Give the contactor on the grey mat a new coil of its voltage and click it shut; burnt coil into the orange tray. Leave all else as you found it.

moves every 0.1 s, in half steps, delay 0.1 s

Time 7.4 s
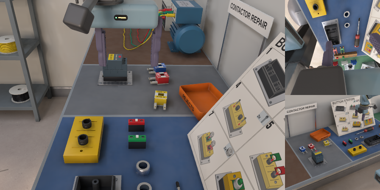C532 R488545340500600500600500505072e413459339

hold
R500504514500492500500
R498512535500482500500
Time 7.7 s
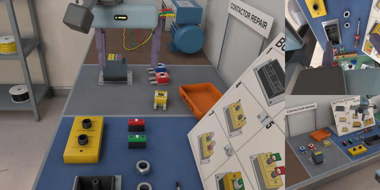C532 R488545340500600500600500505072e413459339

R497520561500470500500
R497528585500458500500
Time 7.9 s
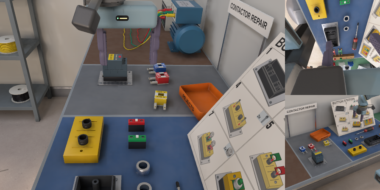C532 R488546345500600500599500514072e414460340

R497532597500450500500
R496534601500448500500
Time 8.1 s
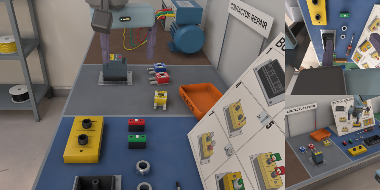C532 R487550355500600499595500531072e415460342

R496532599501448498500
R496532599500448500500
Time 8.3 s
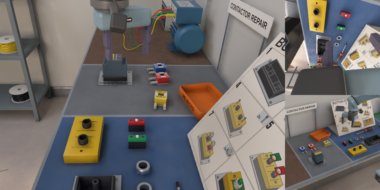C532 R487553366500600499587500549072e417462346

R496532601500448500500
R496532601501450498500
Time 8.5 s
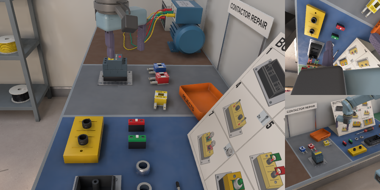C532 R487557377500600499575501566072e420464351

R497532600503450499500
R496532599502448501500
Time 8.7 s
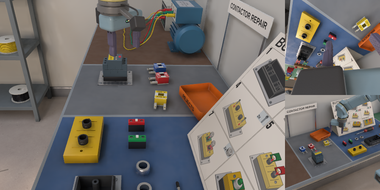C532 R486561389501600500561500579072e423466356

R496534599500448500500
R494532600500448500500
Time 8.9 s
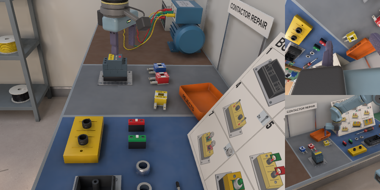C532 R486564400500600500544500590072e426469360

R497532600500450500500
R498532598501452498500
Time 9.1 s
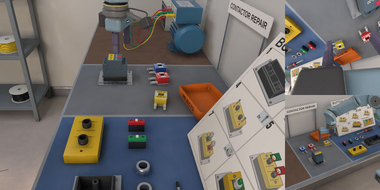C532 R486568411500600500525501597072e430473366

R497528583501458498500
R497520561502468501500
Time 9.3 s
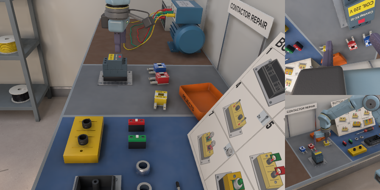C532 R486571421500600500508500600072e433478372

R500512536502480501500
R500504514
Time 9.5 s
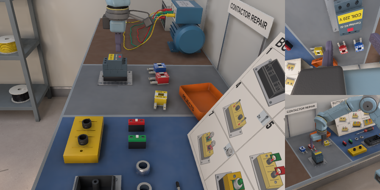C532 R486573427500600500497500600072e435481375

hold
hold
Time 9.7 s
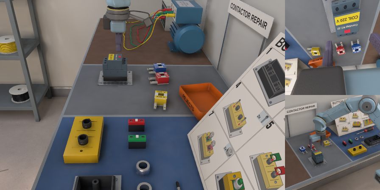C532 R485574428500600500495500600072e436483376

R500504500
R492518502
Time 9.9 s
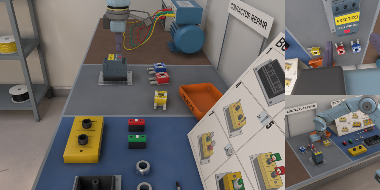C532 R485574428500600500495500600072e435482376

R482534502
R481552504
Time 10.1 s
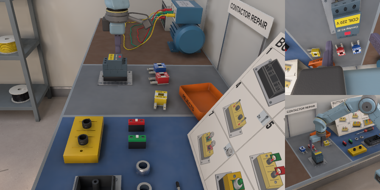C532 R484576428500600500495500600072e436483377

R485564504
R492568504498502499500
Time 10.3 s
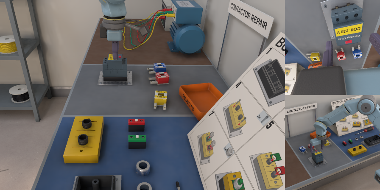C532 R482582428500600500495500600072e436484378

R498560503
R499546504500500500500
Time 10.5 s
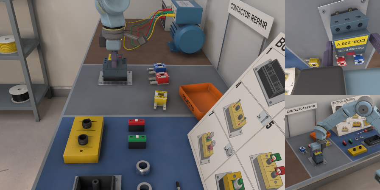C532 R481590429500600499496501600072e437487381

R500530507
R499514504
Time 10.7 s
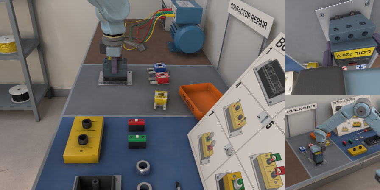C532 R481594429500600499496501600072e439490383

hold
hold
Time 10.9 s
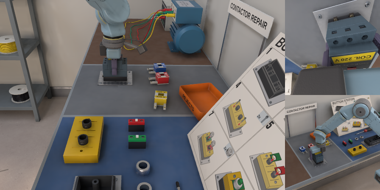C532 R481595430500600500496500600072e440491383

R500498500500500500460
R500500500500500500460
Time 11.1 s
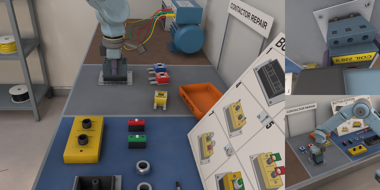C532 R481595430500600500496500600072e440491383

R500500500500500500460
R500500500500500500460
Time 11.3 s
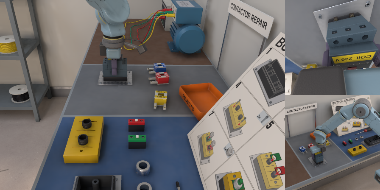C532 R481595430500600500496500600056e440491383

R500500500500500500490
R500500500500500500490
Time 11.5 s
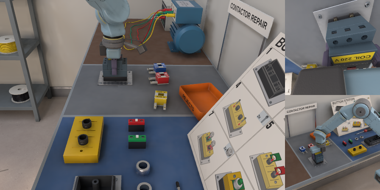C532 R481595430500600500496500600056e439491383

R500500500500500500490
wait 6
R500494500
R500486500
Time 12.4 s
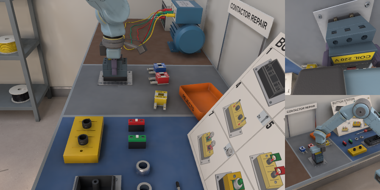C532 R481595430500600500496500600056e440491383

R500476500
R500470500
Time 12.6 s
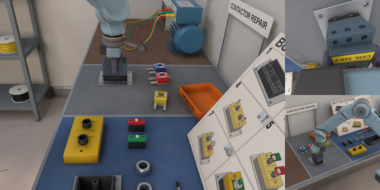C532 R481594430500600499496501600056e439490383

R500466500
R500468493
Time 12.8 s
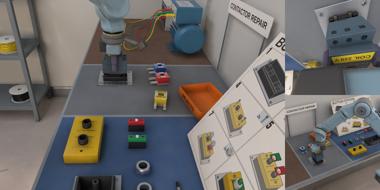C532 R481591430500600499496501600056e438489382

R496478463e486472478
R490488430
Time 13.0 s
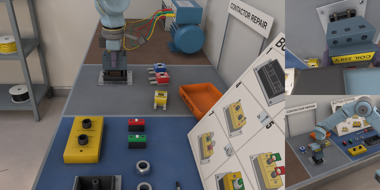C532 R481588429500600500496500600056e437487381

R486504411
R488516407
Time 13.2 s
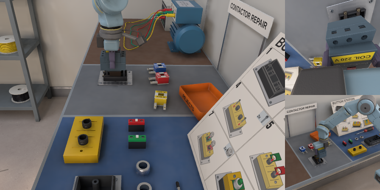C532 R480586422500600500496500600056e436483377

R490516423
R492510448
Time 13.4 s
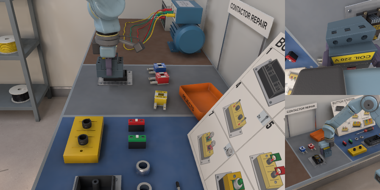C532 R479588412500600500496500600056e436480372

R495504475
hold
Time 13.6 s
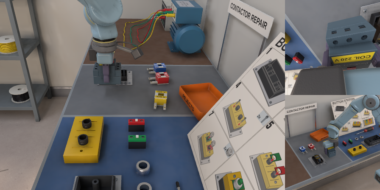C532 R478590406500600500496500600056e436478369

hold
hold
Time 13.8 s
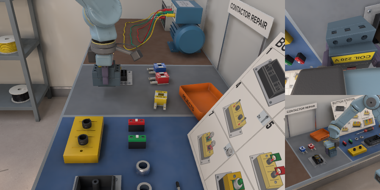C532 R477590405500600500496500600056e436478368

R500512500
R500526500
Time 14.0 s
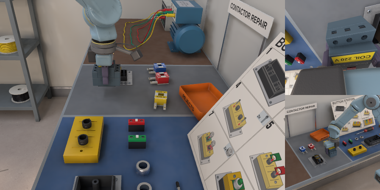C532 R478590405500600500496500600056e436478369

R500534500
R500534500
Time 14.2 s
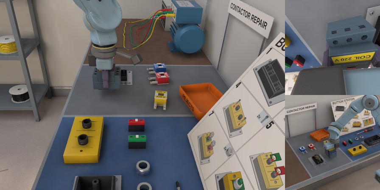C532 R478594405500600499496501600056e437479370

R500526500
R499520502501500498512
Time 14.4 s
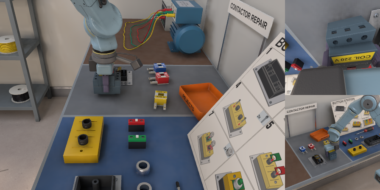C532 R477597405500600499496501600056e439481371

hold
R500502500
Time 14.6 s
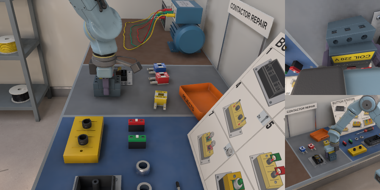C532 R477599405501600500496500600062e440482372

hold
hold
hold
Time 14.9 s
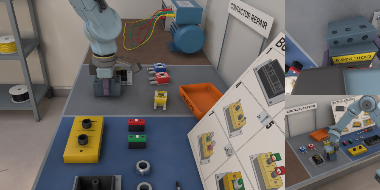C532 R478599405501600500496500600068e440483372

R499490497
R500478493
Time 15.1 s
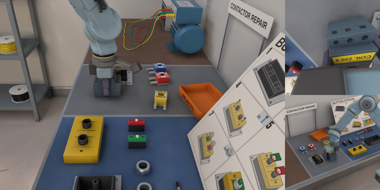C532 R477599405501600500496500600068e440483372

R500460493
R499450497
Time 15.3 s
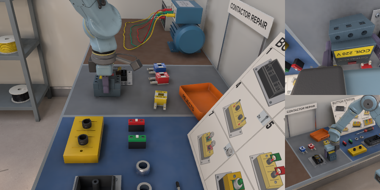C532 R477596404501600500496500600068e439481371

R500446500
R501450503
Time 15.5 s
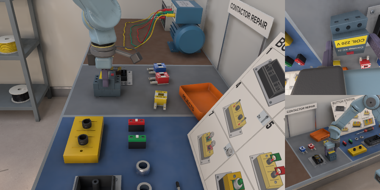C532 R477590404501600500496500600068e436478368

R504462527
R506478555499500502482
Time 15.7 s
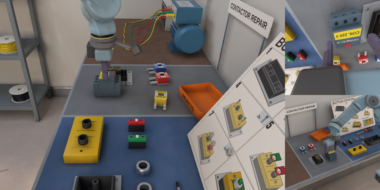C532 R478585405501600500496500600068e434476366

R508496573
R509506579502500501500
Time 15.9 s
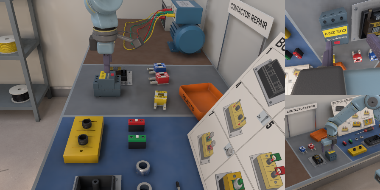C532 R479583412500600500496500600063e434477368

R509510579e507536551
R510512574e505536549
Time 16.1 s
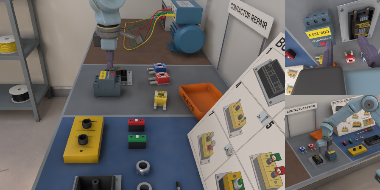C532 R480584420500600500496500600050e435480373

R506514555
R505514535
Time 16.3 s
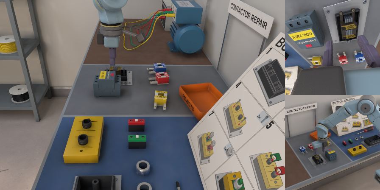C532 R481585428500600500496500600050e436484379

R501506516
R499502504
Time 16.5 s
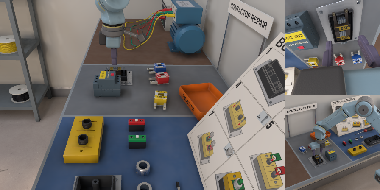C532 R481587431500600500496500600050e437487381

hold
R500500500
R500502500
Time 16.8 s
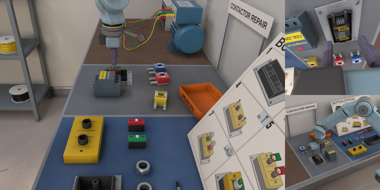C532 R481587431500600500496500600050e437487382

R500514500
R502530501
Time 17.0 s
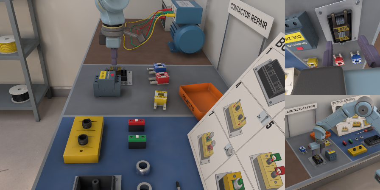C532 R481587431500600501496499600050e437487382

R501540503
R501542503
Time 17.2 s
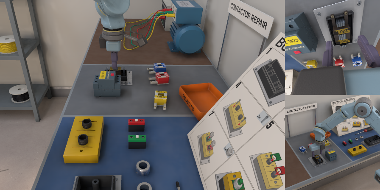C532 R481591431500600500496500600050e438488383

R499532504
R501524506
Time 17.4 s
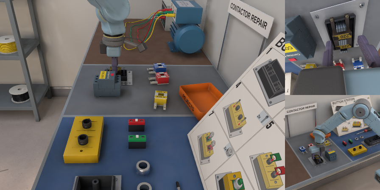C532 R481595432500600500496500600050e439491384

R499512504
hold
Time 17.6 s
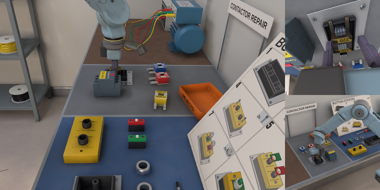C532 R481597432500600500496500600050e440492385

hold
R500500500498498499460
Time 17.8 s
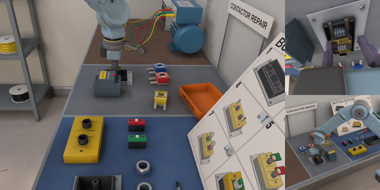C532 R481598432500600500496500600050e440493386

R500500500498500499460
R500500500500500500460
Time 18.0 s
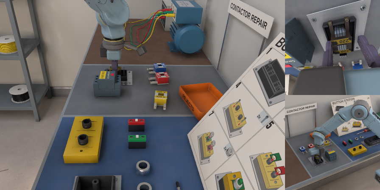C532 R481598432500600500495500600048e440493386

R501500498500500500460
R500500500500500500490
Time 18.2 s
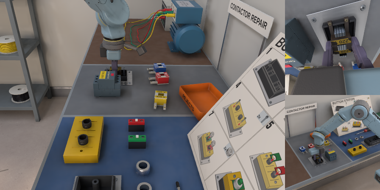C532 R481598432500600500495500600036e440493386

R500500500500500500490
R500500500500500500490
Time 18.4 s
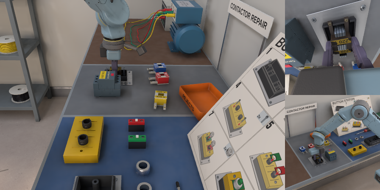C532 R481598432500600500495500600035e440493386

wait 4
R500486500
R500472500
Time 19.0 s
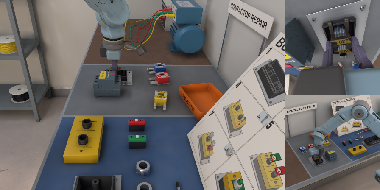C532 R481598432500600500495500600035e440493386

R500458500
R506454499500502500500
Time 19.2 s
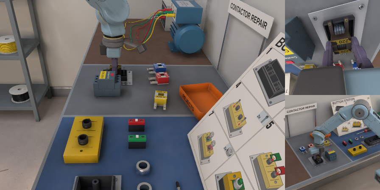C532 R481595432500600500495500600035e439491385

R526460486500514500500
R551472472500530500500
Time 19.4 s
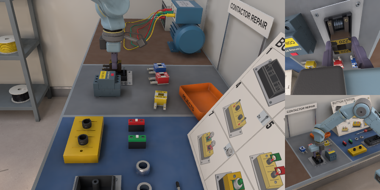C532 R481590432500600500496500600035e438489383

R575486462502546501500
R587498458502556501500
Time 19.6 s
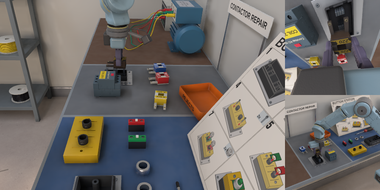C532 R487586429501600500507500600035e439489382

R593504452500560500500
R597506450500562500500
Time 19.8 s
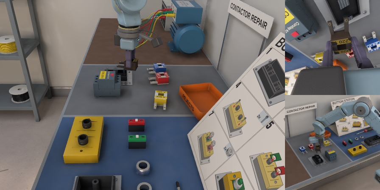C532 R496586425500600500527500596035e443491380

R597504450500560500500
R600506450500560500500
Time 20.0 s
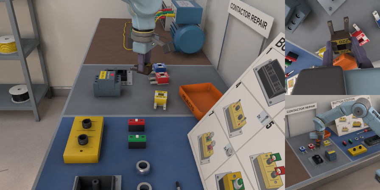C532 R506587419500600500549500587035e447494379

R598504448500560500500
R597504450500560500500
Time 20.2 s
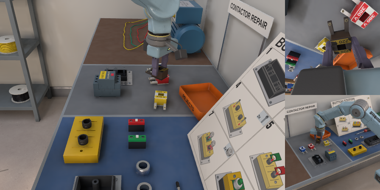C532 R517587413500600500568500574035e453499378

R596504452501560498500
R592506454501558498500
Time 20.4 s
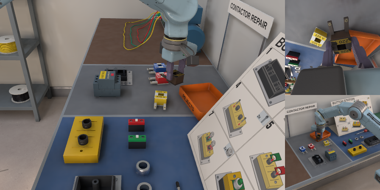C532 R528588408500600500583500556035e459505377

R574504463500546500500
R551502475500532500500
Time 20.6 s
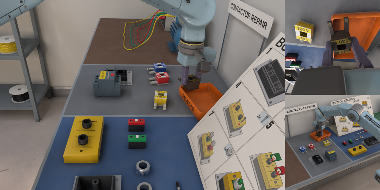C532 R538588402500600500593500536035e464513375

R526500486500516500500
hold
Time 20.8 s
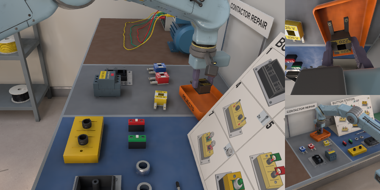C532 R544589399500600500597500524035e468518373

hold
R499500502
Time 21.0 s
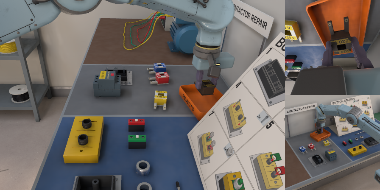C532 R545589398500600500598500522035e469520373

R500502500
R500516500
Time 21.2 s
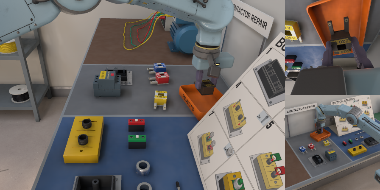C532 R545589399500600500598500522035e469520373

R500530500
R500538500
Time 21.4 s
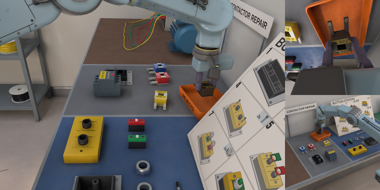C532 R545591398500600500598500522035e469520373

R500538500
R500530500
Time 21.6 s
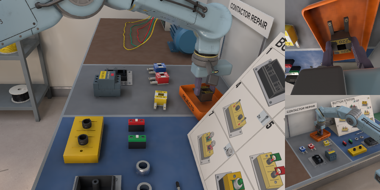C532 R545595398500600500598500522035e470522373

R500520500498500499511
hold
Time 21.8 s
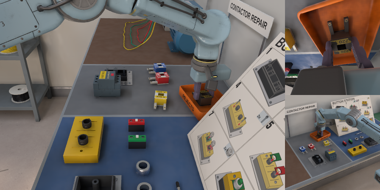C532 R545598398500600500598500522035e470523373

R500502500500500500500
R500500500
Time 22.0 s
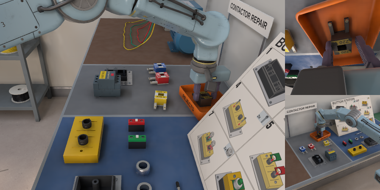C532 R545599399500600500597500522047e470524374

hold
hold
R497494501
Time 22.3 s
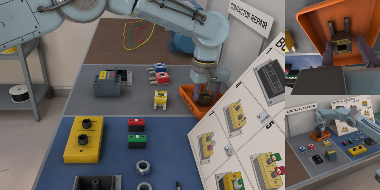C532 R545599398500600500598500522047e470524374

R496486499
R496474499
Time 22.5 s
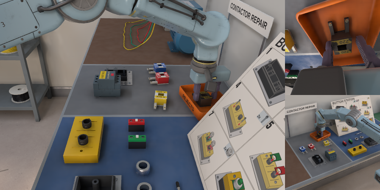C532 R545599399500600500598500522047e470524374

R496466499500502500500e488480504
R473464501500508500500e473454511
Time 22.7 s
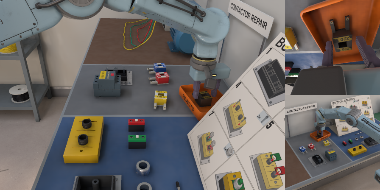C532 R544596398500600500598500522047e470522374

R447470503500514500504e457430514
R425478504500522500500e442420518
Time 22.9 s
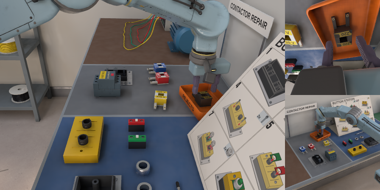C532 R542592399500600500598500519047e467517375

R410490504500528500500
R403494504500530500500
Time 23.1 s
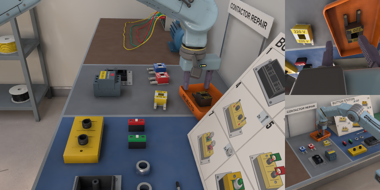C532 R534590399500600500599500512051e461508377

R408494503499528502500
R426496502499524502500
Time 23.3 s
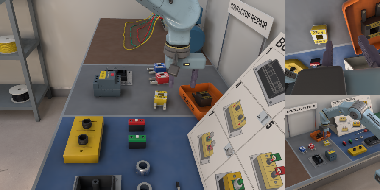C532 R524589400501600501600499500051e453500379

R447498503499516502500
R476500500
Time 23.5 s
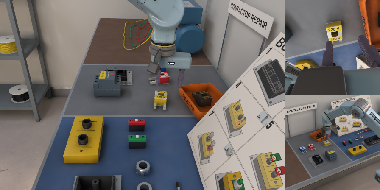C532 R515588400501600500600500491051e447495380

R494500501500502500500
R500500500
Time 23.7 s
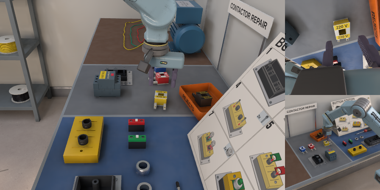C532 R512588400500600500599500487051e445493380

hold
R500504500
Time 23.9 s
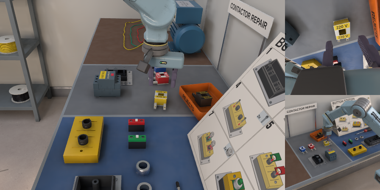C532 R512588400500600500599500487051e445493380

R503518502
R504532505499498502500
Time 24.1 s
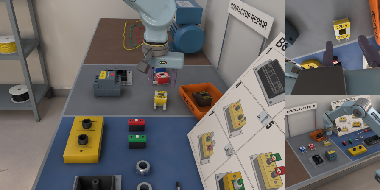C532 R512588400500600500599500487051e445493380

R507540505
R508542503
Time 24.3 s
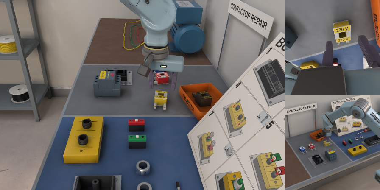C532 R512592401500600500599500488051e446495381

R507534500
R506524499
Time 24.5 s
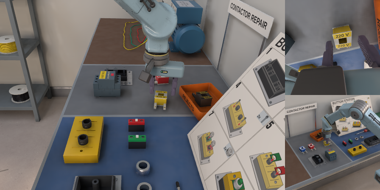C532 R513596401500600500599500488051e448498382

R506510499
R503504499
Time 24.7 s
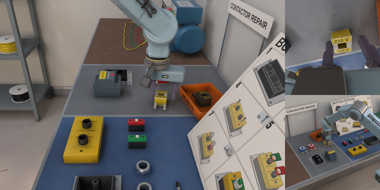C532 R514599401500600500599500488051e450500382

hold
R499500502500500500460
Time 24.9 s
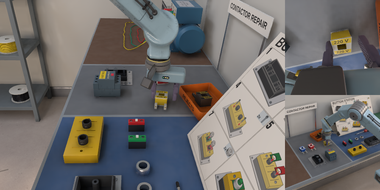C532 R514600401500600500599500488051e450500382

R499500502500500500460
R500500500500500500460
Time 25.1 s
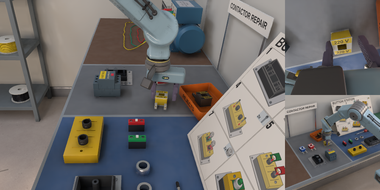C532 R514600401500600500599500488047e450500383

R500500500500500500464
hold
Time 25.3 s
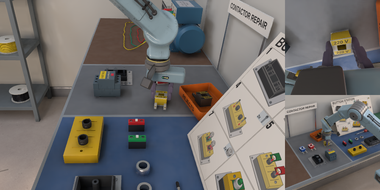C532 R514600401500600500599500488036e450500383

hold
hold
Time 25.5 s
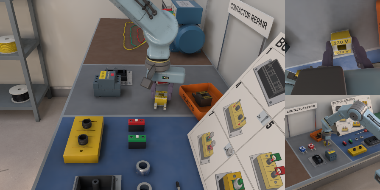C532 R514600401500600500599500488035e450500383

hold
R500486500
R499468502
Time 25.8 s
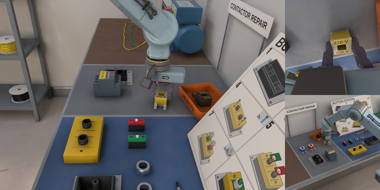C532 R514600401500600500599500488035e450500383

R492440509
R482422519500506500500
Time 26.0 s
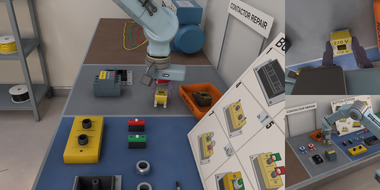C532 R514596401500600500599500488035e449498382

R467434538500536500500
R453460555500566500500e441488544
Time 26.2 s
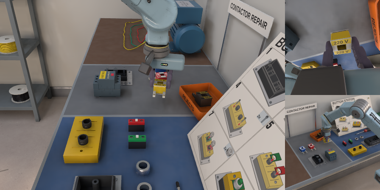C532 R512588403500600500599500486035e445494381

R441484571499580502500
R434494579499584502500
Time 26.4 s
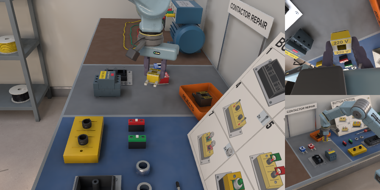C532 R507583409500600500593500463035e439492386

R433500580500584500500
R429502582500584500500
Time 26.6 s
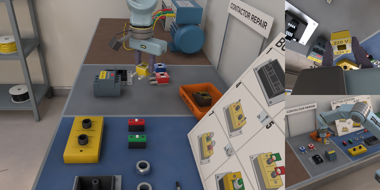C532 R500582418500600500577500436035e432493392

R434502579499582502500
R439506575499580502500
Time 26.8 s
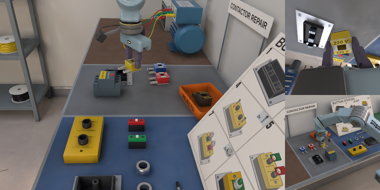C532 R493583427500600500553500415035e424495399

R452510557500564500500e448530544
R467516538500542500500
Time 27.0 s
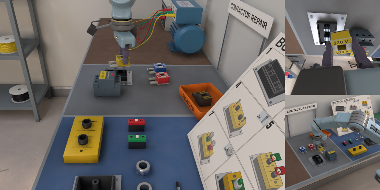C532 R486583435500600500524500403035e418498404

R483524522500520500500
R492530512500506500500
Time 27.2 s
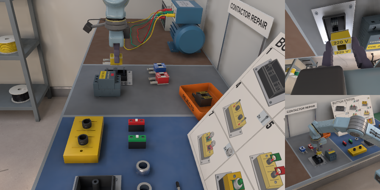C532 R482585440500600500507500400035e413501408

R495522504
hold
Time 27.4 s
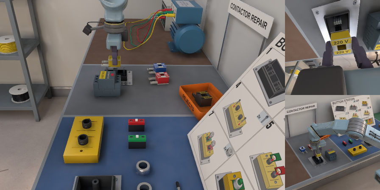C532 R481588441500600500505500400035e413503410

hold
hold
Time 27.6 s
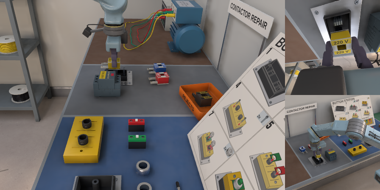C532 R481589441500600500505500400035e413503410

R504500501
R508500503
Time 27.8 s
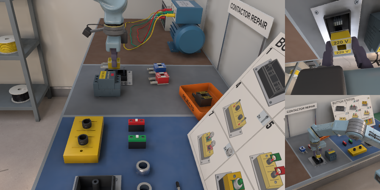C532 R481589441500600500505500400035e413503410

R506502502
R501504498
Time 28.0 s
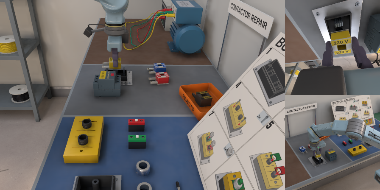C532 R482589442500600500505500400035e413504410

R500508500
R500514500
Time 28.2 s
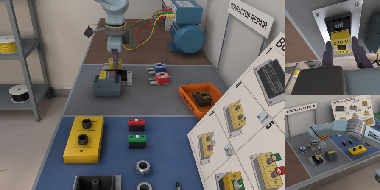C532 R482590441500600500505500400035e414504410

R500520500
R500526500
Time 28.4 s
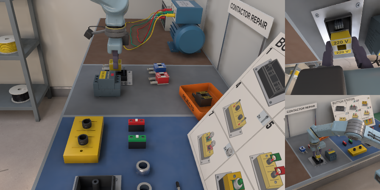C532 R482591442500600499505499400035e414505411

R500526500
R500520500
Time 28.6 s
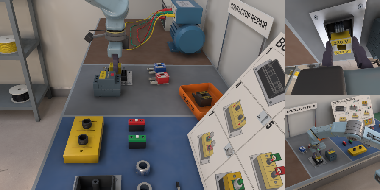C532 R482594442500600500505500400035e414506411

R500514500
R500510500
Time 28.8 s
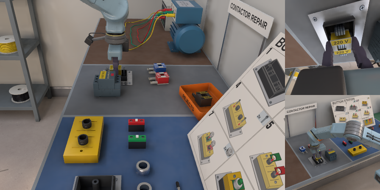C532 R482596441500600500505500400035e415507412

hold
hold
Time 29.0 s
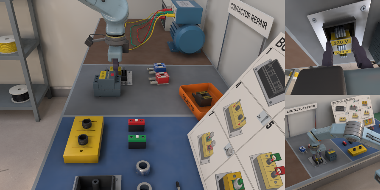C532 R482597441500600500505500400035e415508412

hold
R500500500500500500513
hold
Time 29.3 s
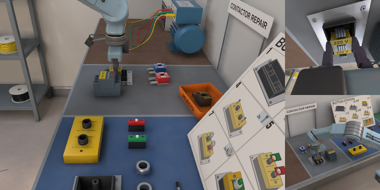C532 R482597441500600500505500400035e415508412

hold
hold
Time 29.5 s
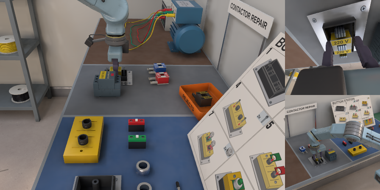C532 R482597441500600500505500400048e415508412

hold
hold
R501494503
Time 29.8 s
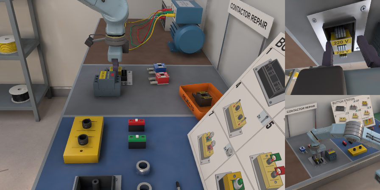C532 R482597441500600500505500400049e415508412

R499488504
R499474504
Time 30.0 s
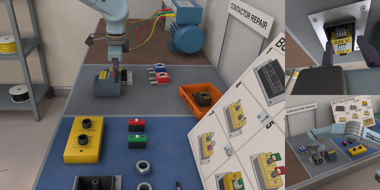C532 R482597442500600500505500400049e415508412

R499462497
R493448476
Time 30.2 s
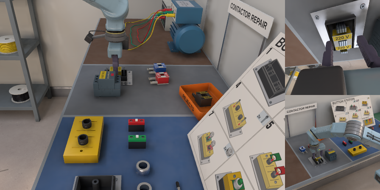C532 R482593442500600500505500400049e415507412

R485444451500500500524
R478456427
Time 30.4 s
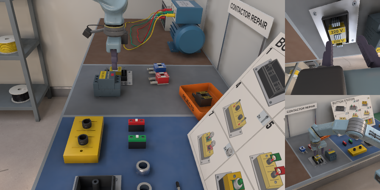C532 R481587439500600500505500400049e413503409

R472478413e473442465
R474492424e479458471
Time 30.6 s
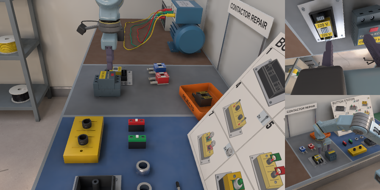C532 R478583430500600500505500400067e410495405

R483498447e489472478
R492500473e495486489
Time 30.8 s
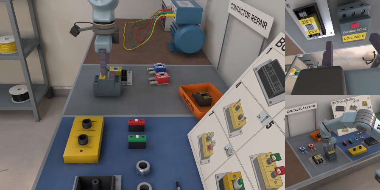C532 R475583422500600500505500400072e408490402

Re498496499
hold
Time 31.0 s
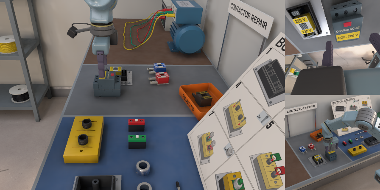C532 R474583420500600500505500400072e407488400

hold
R513520499500502500500
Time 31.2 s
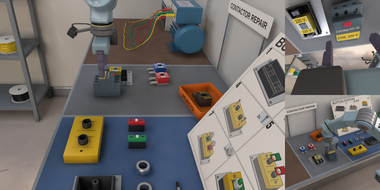C532 R475583420500600500505500400072e407488400

R523542499
R518560498
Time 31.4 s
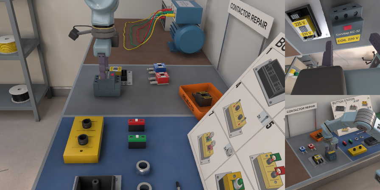C532 R476586420500600500504500400072e408490401

R505566496
R499556494
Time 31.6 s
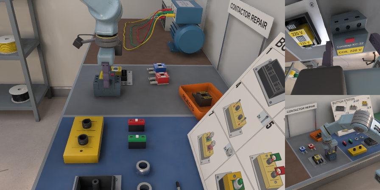C532 R478592420500600500504500400072e412493403

R500538493
R501516496
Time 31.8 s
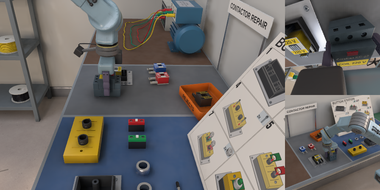C532 R478598419500600500504500400072e414496405

hold
R500500500
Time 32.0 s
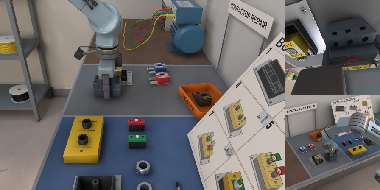C532 R478599419500600500504500400072e414497405

R500500500502500501460
R500500500502500501460
R501500498500500500460
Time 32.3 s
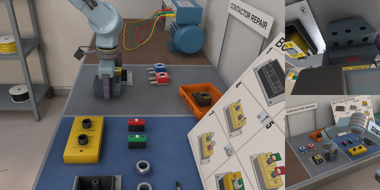C532 R478599419500600500504500400070e415497405

R500500500498500499460
R500500500500500500490
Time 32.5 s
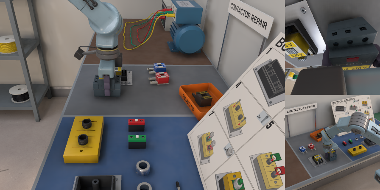C532 R478599419500600500504500400056e415497405

R500500500500500500490
R500500500500500500490
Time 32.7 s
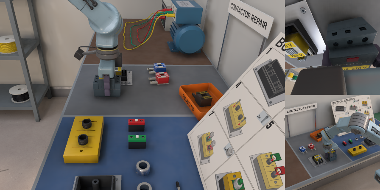C532 R478599419500600500504500400056e415497405

hold
hold
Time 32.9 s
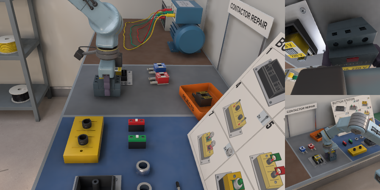C532 R478600419500600500504500400056e415497405

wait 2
R500484500
R499468504
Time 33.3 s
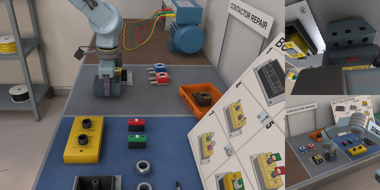C532 R478599419500600500504500400056e415497405

R504456527
R507454553500500500500
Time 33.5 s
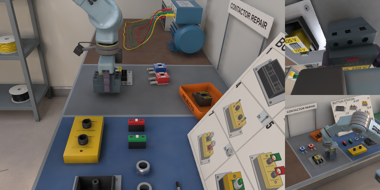C532 R478595420500600500504500400056e414495404

R511458576
R511466583e496530524
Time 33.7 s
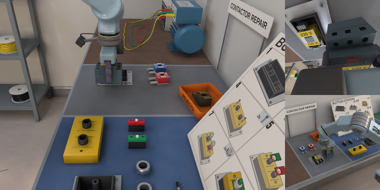C532 R479590427500600500504500400056e412495405

R511478576
R507486561
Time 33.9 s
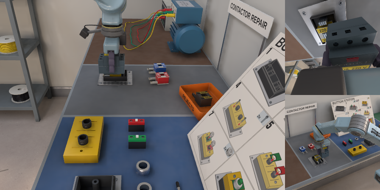C532 R480587436500600500504500400056e412498407

R506500538
R503514521
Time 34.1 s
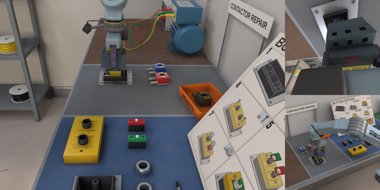C532 R481586442500600500504500400056e413502409

R500512510
R501504503
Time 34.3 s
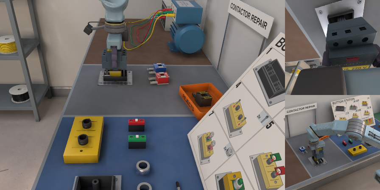C532 R481588443500600500504500400056e413504410

hold
hold
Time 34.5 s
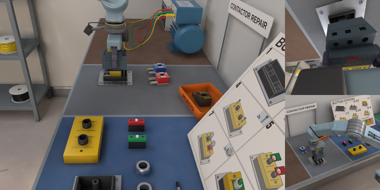C532 R481588444500600500504500400056e413504410

hold
R502500501
R502504501
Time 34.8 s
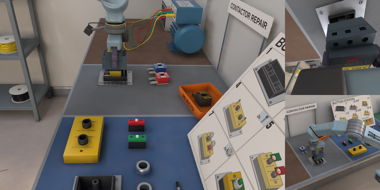C532 R481588444500600500504500400056e413504410

R502510501
R501514498
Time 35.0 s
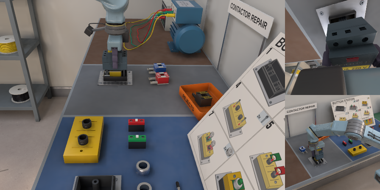C532 R482589444500600500504500400056e414505411

R500516500
R500518500
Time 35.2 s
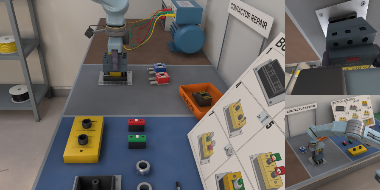C532 R482591444500600500504500400056e414505411

R500522500
R501522498
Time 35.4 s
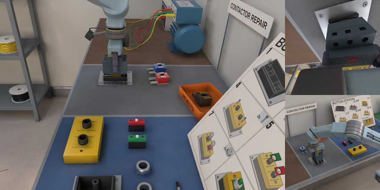C532 R482593444500600500504500400056e414507412

R500522500
R501522498
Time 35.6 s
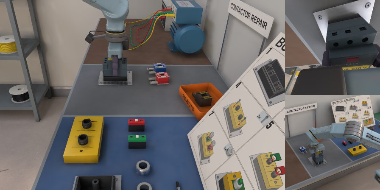C532 R482595444500600500504500400056e415508412

R501528498
R501530498
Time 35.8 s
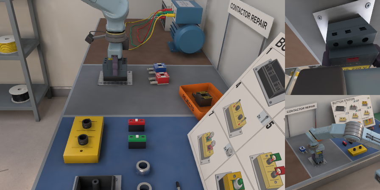C532 R482596444500600499504499400056e415508413

hold
R501520498
R501512498
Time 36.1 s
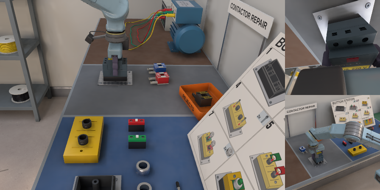C532 R482596444500600499504499400056e415509413

R501504498
R501496498
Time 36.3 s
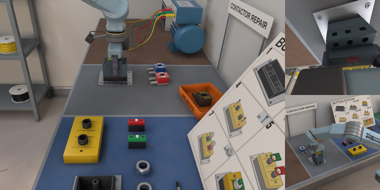C532 R482596444500600499504499400056e415508413

hold
hold
R501498498503500499510
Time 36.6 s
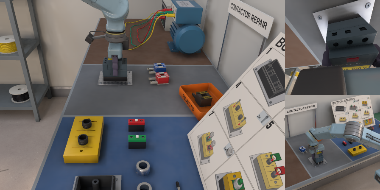C532 R482596444500600499504499400056e415508412

R501496498503500499516
R501482503
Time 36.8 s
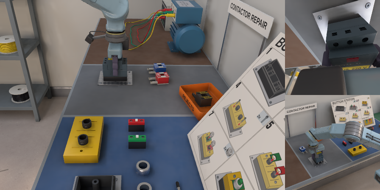C532 R482596444500600499504499400056e415508412

R501462506
R498438506
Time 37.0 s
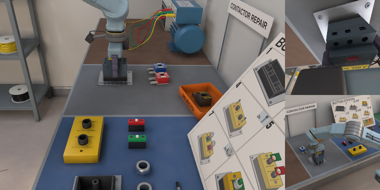C532 R482594444500600500504500400072e415507412

R498424503
R486418500e478462483
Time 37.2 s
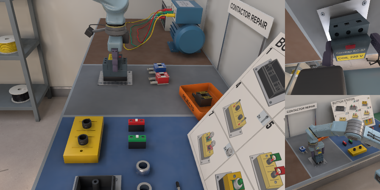C532 R482588445500600500504500400072e414504410

R474428499
R470446499
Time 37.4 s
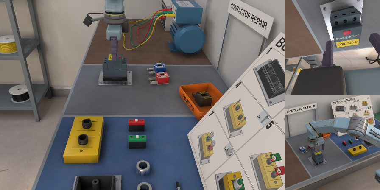C532 R481579445500600501504501400072e412500408

R477466499
R486484500
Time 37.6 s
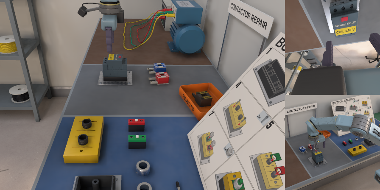C532 R477572445500600501504501400072e408496406

hold
hold
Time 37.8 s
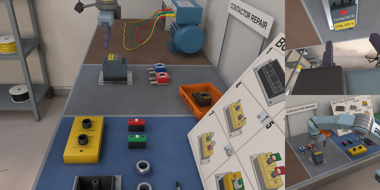C532 R475570445500600501504501400072e407495406

hold
hold
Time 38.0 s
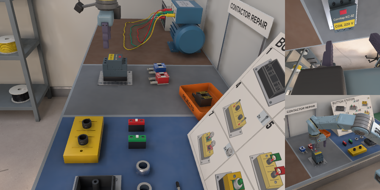C532 R475570445500600501504501400072e407495406

hold
hold
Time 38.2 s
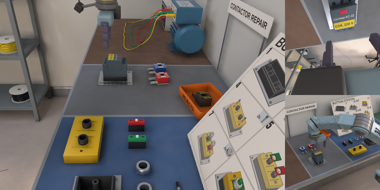C532 R475570445500600501504501400072e407495406

hold
hold
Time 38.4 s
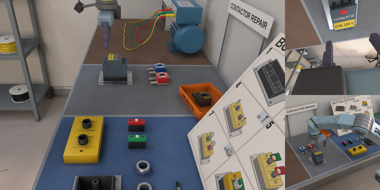C532 R475570445500600501504501400072e407495406

hold
hold
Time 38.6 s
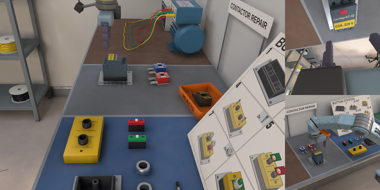C532 R475570445500600501504501400072e407495406

done
